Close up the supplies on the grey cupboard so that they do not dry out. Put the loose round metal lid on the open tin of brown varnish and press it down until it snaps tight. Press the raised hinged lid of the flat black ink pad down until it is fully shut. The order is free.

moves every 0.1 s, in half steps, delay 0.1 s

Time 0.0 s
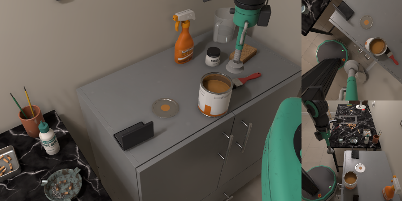C546 R545622396500600499516501599040e552494345

hold
R500504500
R498518500e500518500
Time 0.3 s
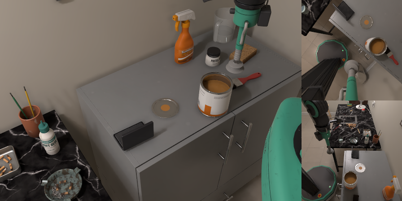C546 R545622396500600499516501599040e552494345

R498536500e500536500
R498548498e500546502
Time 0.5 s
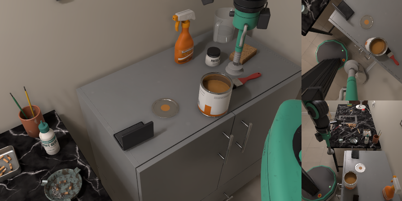C546 R545625396500600499516501599040e552495346

R500550500e499546504
R500546500e500544502
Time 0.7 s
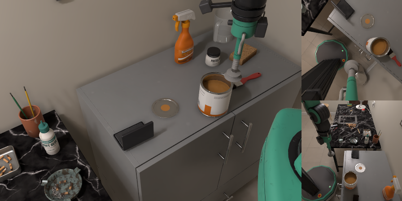C546 R545631396500600499516501599040e552500346

R500536500e501540496
R500520500e501528492
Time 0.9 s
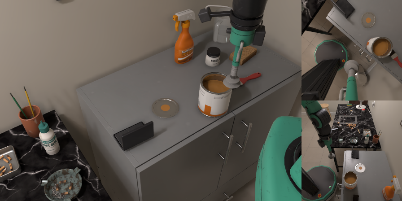C546 R545635396500600499516501599040e552505346

hold
hold
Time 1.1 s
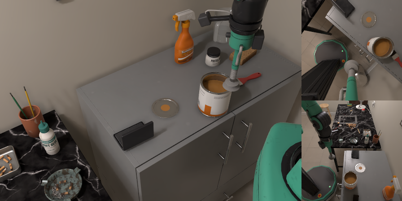C546 R545637396500600499516501599040e552509346

hold
hold
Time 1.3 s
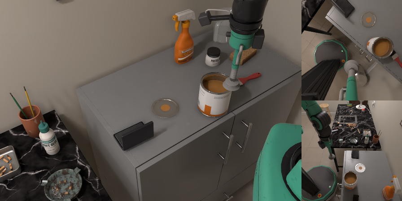C546 R545637396500600499516501599040e553509345

hold
R477514494
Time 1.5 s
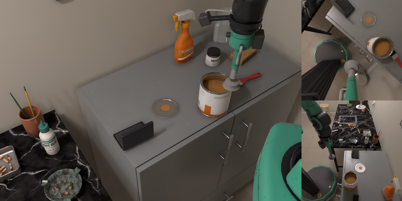C546 R545637396500600499516501599040e552509345

R455528489
R436542486
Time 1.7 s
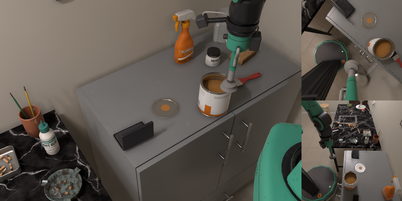C546 R542639396500600499516501599040e552509346

R424548483
R418554480
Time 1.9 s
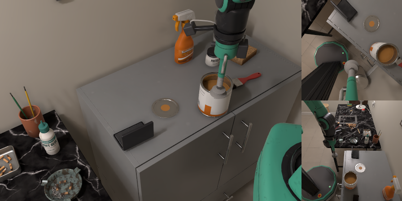C546 R535644394501600499517501599040e548511348

R418554482
R418554480
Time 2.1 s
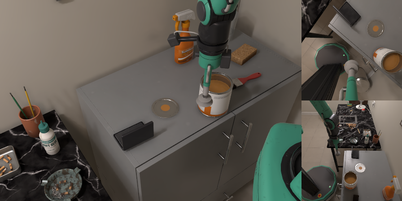C546 R526650392501600499517501599040e543515350

R418554480
R420556481
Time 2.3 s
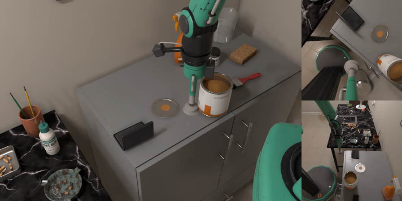C546 R518655390501600499517501599040e537519352

R422556483
R422556481
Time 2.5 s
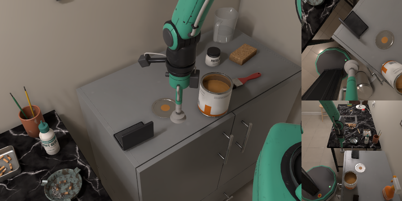C546 R511660389501600499516500599040e531524354

R424558482
R430558483502500502500
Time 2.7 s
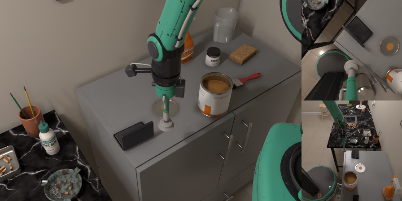C546 R501668387501600499517501599040e524529355

R439554486
R455546489
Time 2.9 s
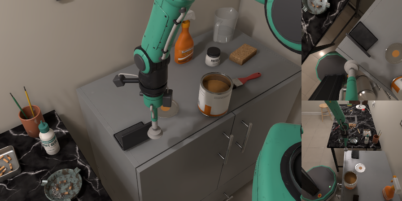C546 R493674385501600500517500599040e518535355

R473538493
R486522497
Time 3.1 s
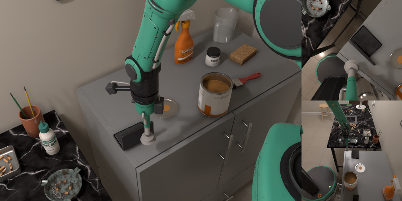C546 R489679384501600500517500599040e514540355

hold
R502498500
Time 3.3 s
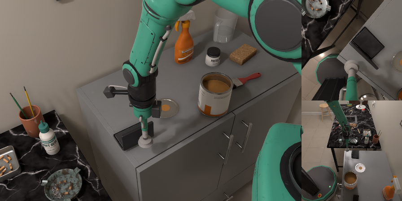C546 R488681384501600500517500599040e513543355

hold
hold
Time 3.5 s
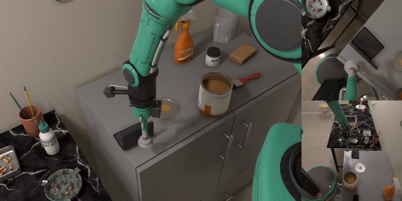C546 R488681384500600500516500599040e513543355

hold
hold
R502498498
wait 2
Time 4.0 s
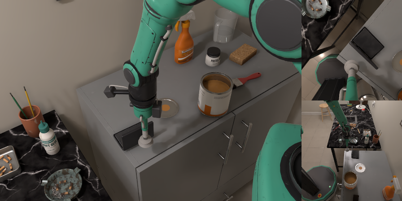C546 R488681384500600500517500599040e513543355

R502498500
hold
R498500510
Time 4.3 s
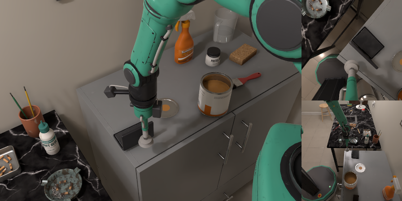C546 R488681384500600500517500599040e513542355

R491504527
R482506541
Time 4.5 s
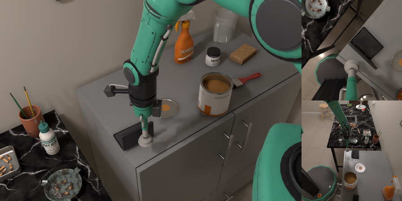C546 R488681385500600500517500599040e513543356

R475504548
R472508550
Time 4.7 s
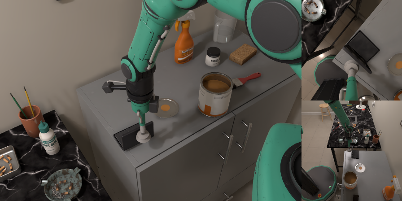C546 R485682390500600500517500599040e513545357

R470518549
R473532544
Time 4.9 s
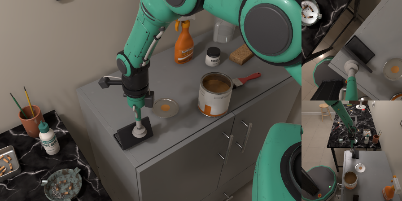C546 R482683396501600500517500599040e512549359

R476542538
R482552529
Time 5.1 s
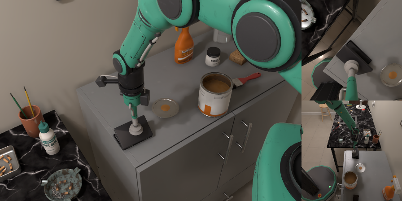C546 R479687400501600499517501599040e511555361

R491556517
R497544507
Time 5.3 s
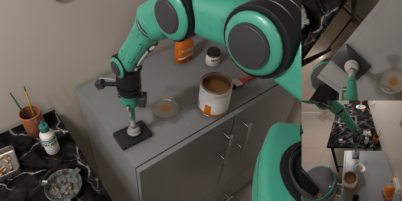C546 R477693403501600499517501599040e510563363

R500520502
hold
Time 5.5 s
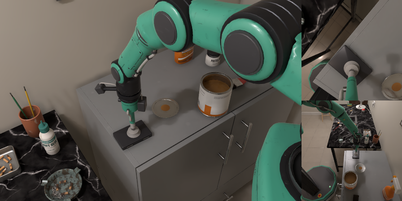C546 R477696404501600499517501599040e510568363

hold
R504482501
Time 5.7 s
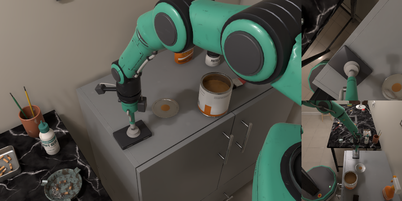C546 R477697404500600500517500599040e510569363

R507460505
R519444520
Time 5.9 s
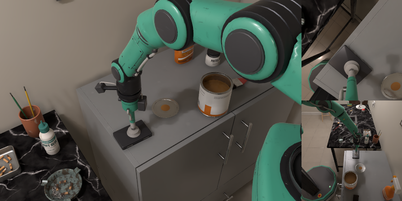C546 R477694404500600500517500599040e510568363

R532440535
R547448552
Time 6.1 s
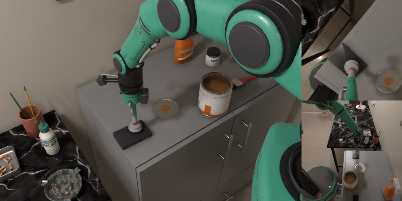C546 R479688407500600500516500599040e512563364

R557464564
R562480573
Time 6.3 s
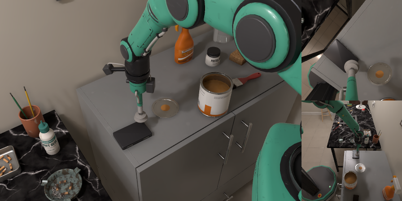C546 R484684413500600500517500599040e515559366

R563494573
R560504568
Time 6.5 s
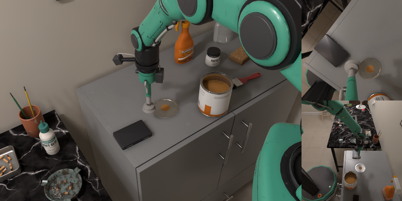C546 R489682419500600500517500599040e520559369

R556510561
R544514547
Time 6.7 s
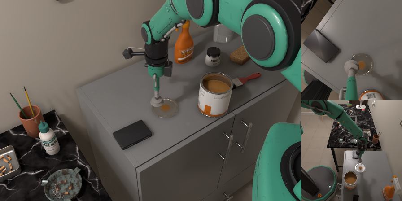C546 R497683428500600499517501599040e524563373

R531514532
R515508517
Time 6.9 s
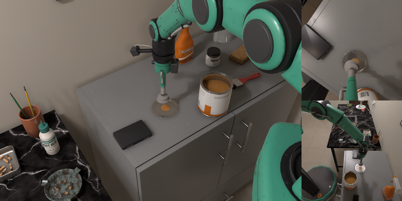C546 R502685433500600499517501599040e527567375

hold
hold
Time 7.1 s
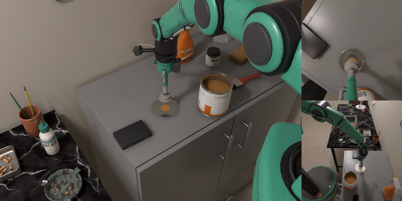C546 R503685435500600499517501599040e528570376

hold
hold
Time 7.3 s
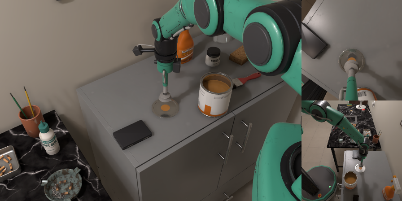C546 R503685435500600500517500599040e528570376

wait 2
R499498496
hold
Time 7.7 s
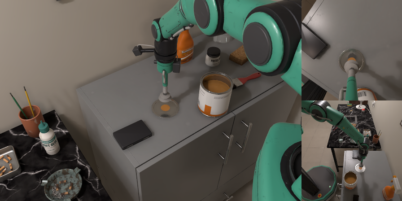C546 R503685435500600500517500599040e528570376

R500498498
hold
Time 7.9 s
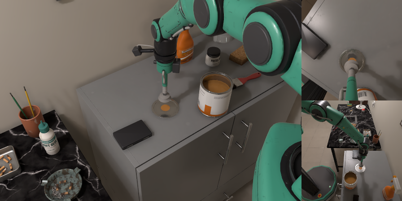C546 R502685434500600500517500599040e528570376

R502502498500500500460
R502520498
R502542498
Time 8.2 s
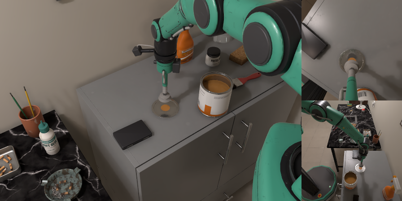C546 R503686434500600500517500599040e528570376

R502550498
R502546500
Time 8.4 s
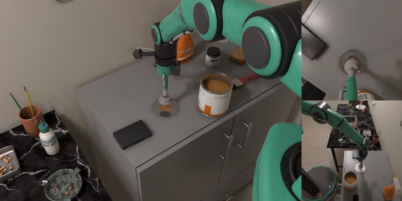C546 R503690434500600499517501599000e528574376

R502534500
R502524498
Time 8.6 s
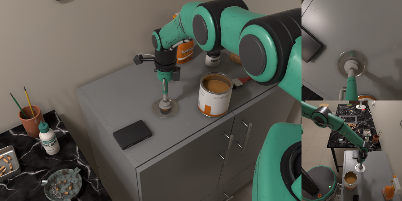C546 R503695435500600499517501599000e528580376

R500510500
hold
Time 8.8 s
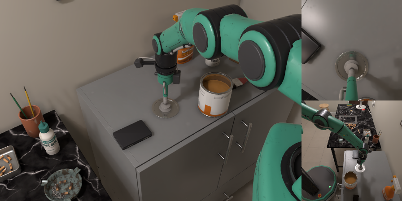C546 R503697435500600500517500599000e528583375

hold
R498508500
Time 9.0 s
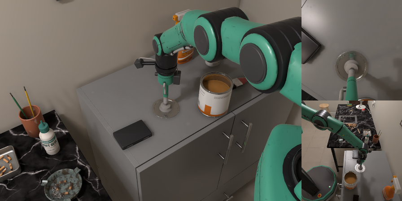C546 R503697434500600500517500599000e528584375

R500504500
R500484500
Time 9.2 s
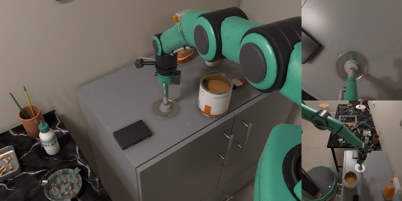C546 R503698434500600500517500599000e528584375

R502460500
R503428505
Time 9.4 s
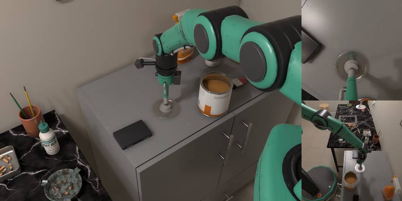C546 R504697434500600500517500599000e528582375

R510412502
R516398503
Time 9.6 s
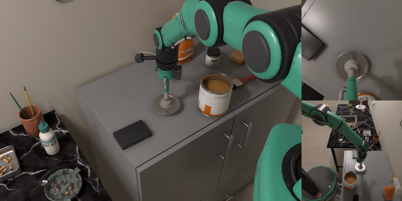C546 R504692434500600500517500599000e528573376

R524396503
R544404504
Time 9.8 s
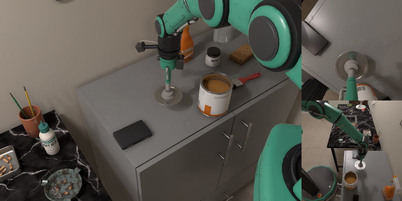C546 R506679434500600501516499599000e530563375

R566420504
R587446504
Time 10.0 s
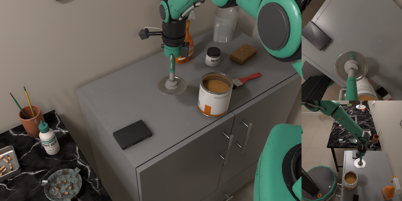C546 R510668434500600501516499599000e532553374

R600470507
R603490505
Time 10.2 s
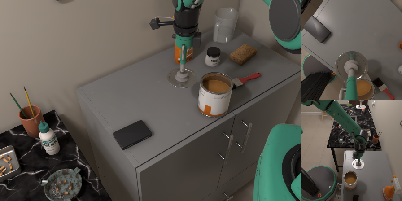C546 R519661435500600501517499599000e538546374

R592500507
R574506506
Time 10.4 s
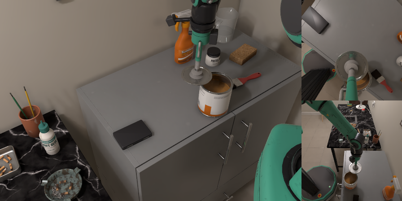C546 R530660435499600500517500599000e544543374

R556506505
R530502504
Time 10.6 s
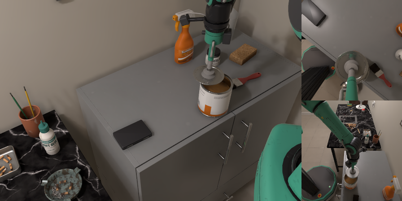C546 R539660435499600500517500599000e548543375

hold
hold
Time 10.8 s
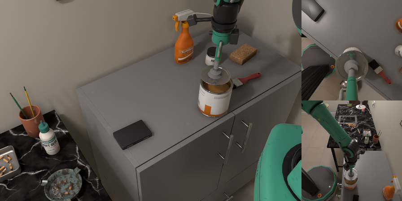C546 R543660435500600500516500599000e550543375

hold
hold
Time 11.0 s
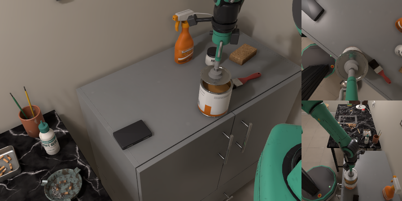C546 R543660435500600500517500599000e550543375

hold
R499504506
hold
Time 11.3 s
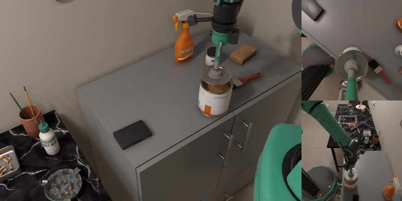C546 R543660436500600500516500599000e550543375

hold
R497502504
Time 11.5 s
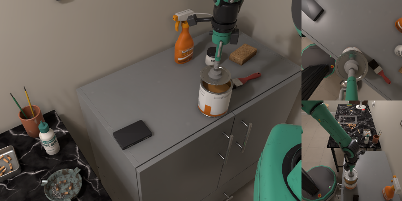C546 R543661436500600500517500599000e550543375

hold
hold
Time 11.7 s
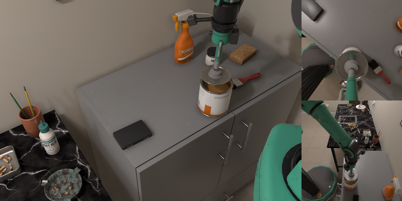C546 R543661436500600500517500599000e550543375

R504506501
R510516502
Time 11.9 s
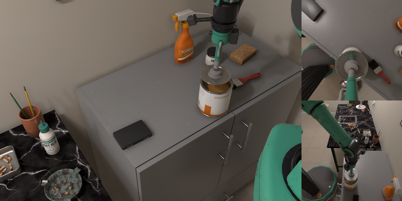C546 R543661436500600500516500599000e550543375

R512522502
R507524503
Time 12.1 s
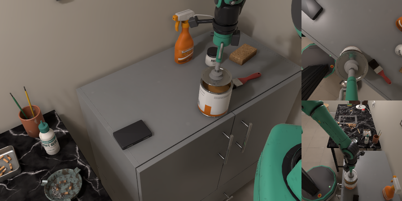C546 R544663436500600500516500599000e551544375

R502522502
R500522502
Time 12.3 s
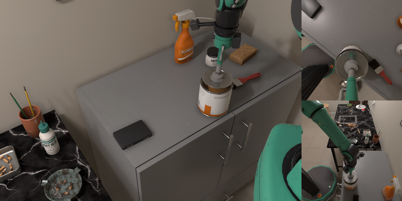C546 R545665436500600500516500599000e551546376

R498522502
R498522502
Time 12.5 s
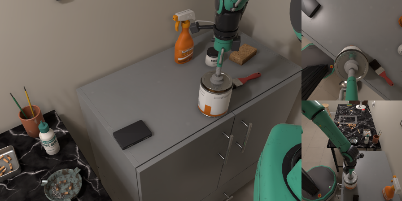C546 R545667436500600500516500599000e551547376

R500522502
R500526502
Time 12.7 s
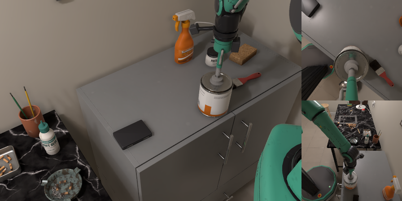C546 R545668436500600500516500599000e551548377

R498526502500500500500
hold
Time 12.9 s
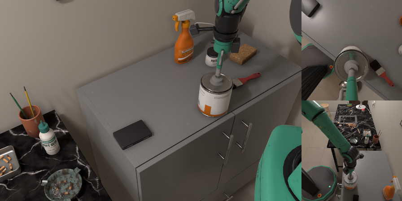C546 R545668436500600500516500599000e551549377

R498518502
R498506502
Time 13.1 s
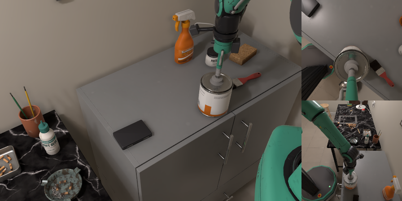C546 R545669436500600500516500599000e551550377

R498498502
R500490502
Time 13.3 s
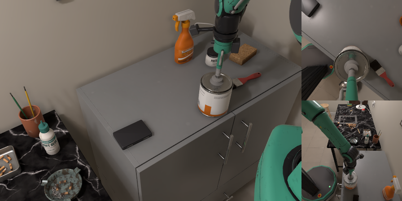C546 R545669436500600500516500599000e551549377

R499488504
hold
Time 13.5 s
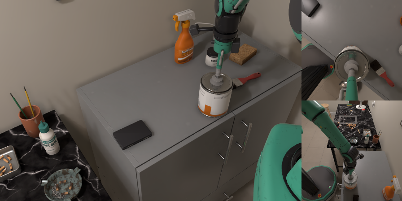C546 R545668436500600500516500599000e551548377

hold
hold
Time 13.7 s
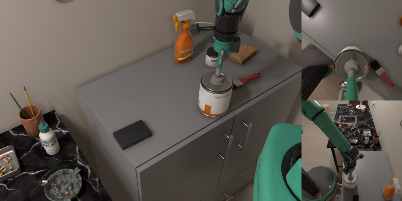C546 R545668436500600500516500599000e551548377

hold
R497502504
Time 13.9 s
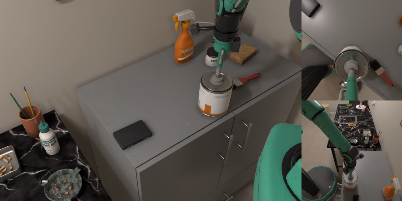C546 R545668436500600500516500599000e551548377

R498510502
R498510502
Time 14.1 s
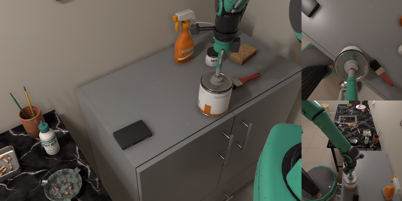C546 R545668436500600500516500599000e551548377

hold
hold
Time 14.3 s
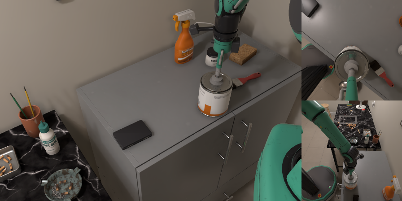C546 R545668436500600500516500599000e551549377

R500508500500500500530
hold
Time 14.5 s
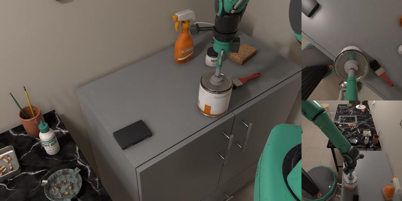C546 R545668436500600500516500599000e551549377

R498506500
hold
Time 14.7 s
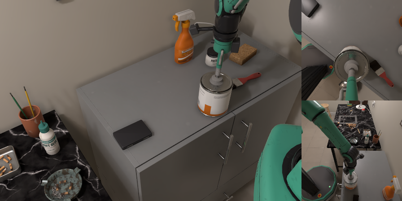C546 R545669437500600500516500599040e551549377

R498500498
R501486496
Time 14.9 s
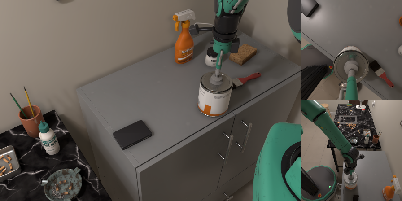C546 R545669437500600500516500599040e551549377

R501470494
R501450492
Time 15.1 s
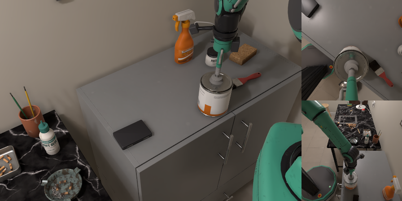C546 R545667437500600500516500599040e551548377

R502434488
R504422480
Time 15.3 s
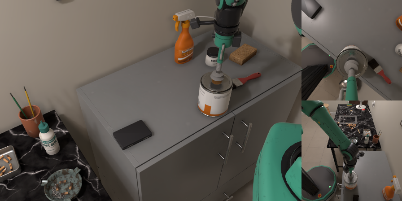C546 R545663436500600500516500599040e551544375

R505420472
R506428469
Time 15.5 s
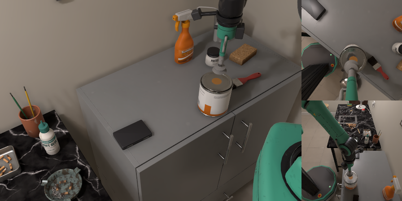C546 R545653434500600501516499599040e552537372

R506444471
R504468480
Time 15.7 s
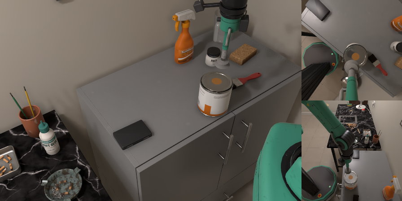C546 R546647432500600501517499599040e552530368

R500488492
hold
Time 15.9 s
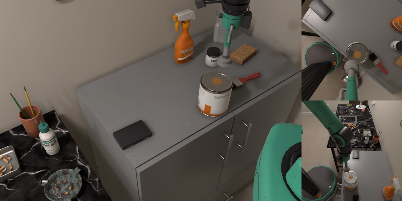C546 R547643429500600501517499599040e553527366

hold
hold
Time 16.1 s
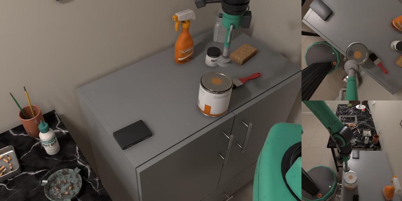C546 R546643429500600500517500599040e553527366

hold
R500498498
R501496496
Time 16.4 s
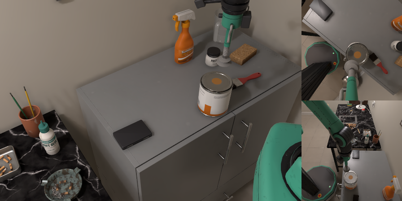C546 R546643429500600500516500599040e552527366

hold
hold
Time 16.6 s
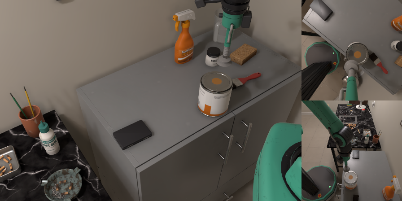C546 R547643429500600500516500599040e553527366

hold
hold
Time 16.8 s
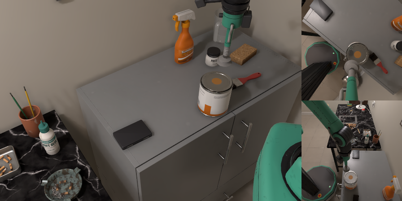C546 R547643429500600500516500599040e553526366

hold
hold
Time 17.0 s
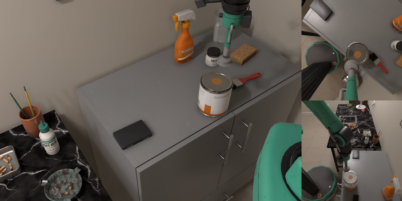C546 R547643429500600500516500599040e553526366

hold
hold
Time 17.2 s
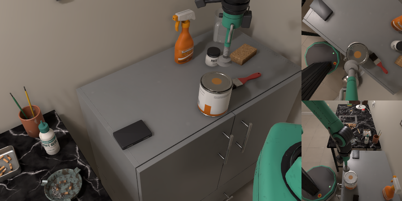C546 R547643429500600500516500599040e553526366

hold
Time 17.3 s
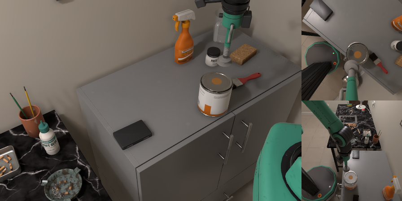C546 R547643429500600500516500599040e553526366

hold
hold
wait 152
done
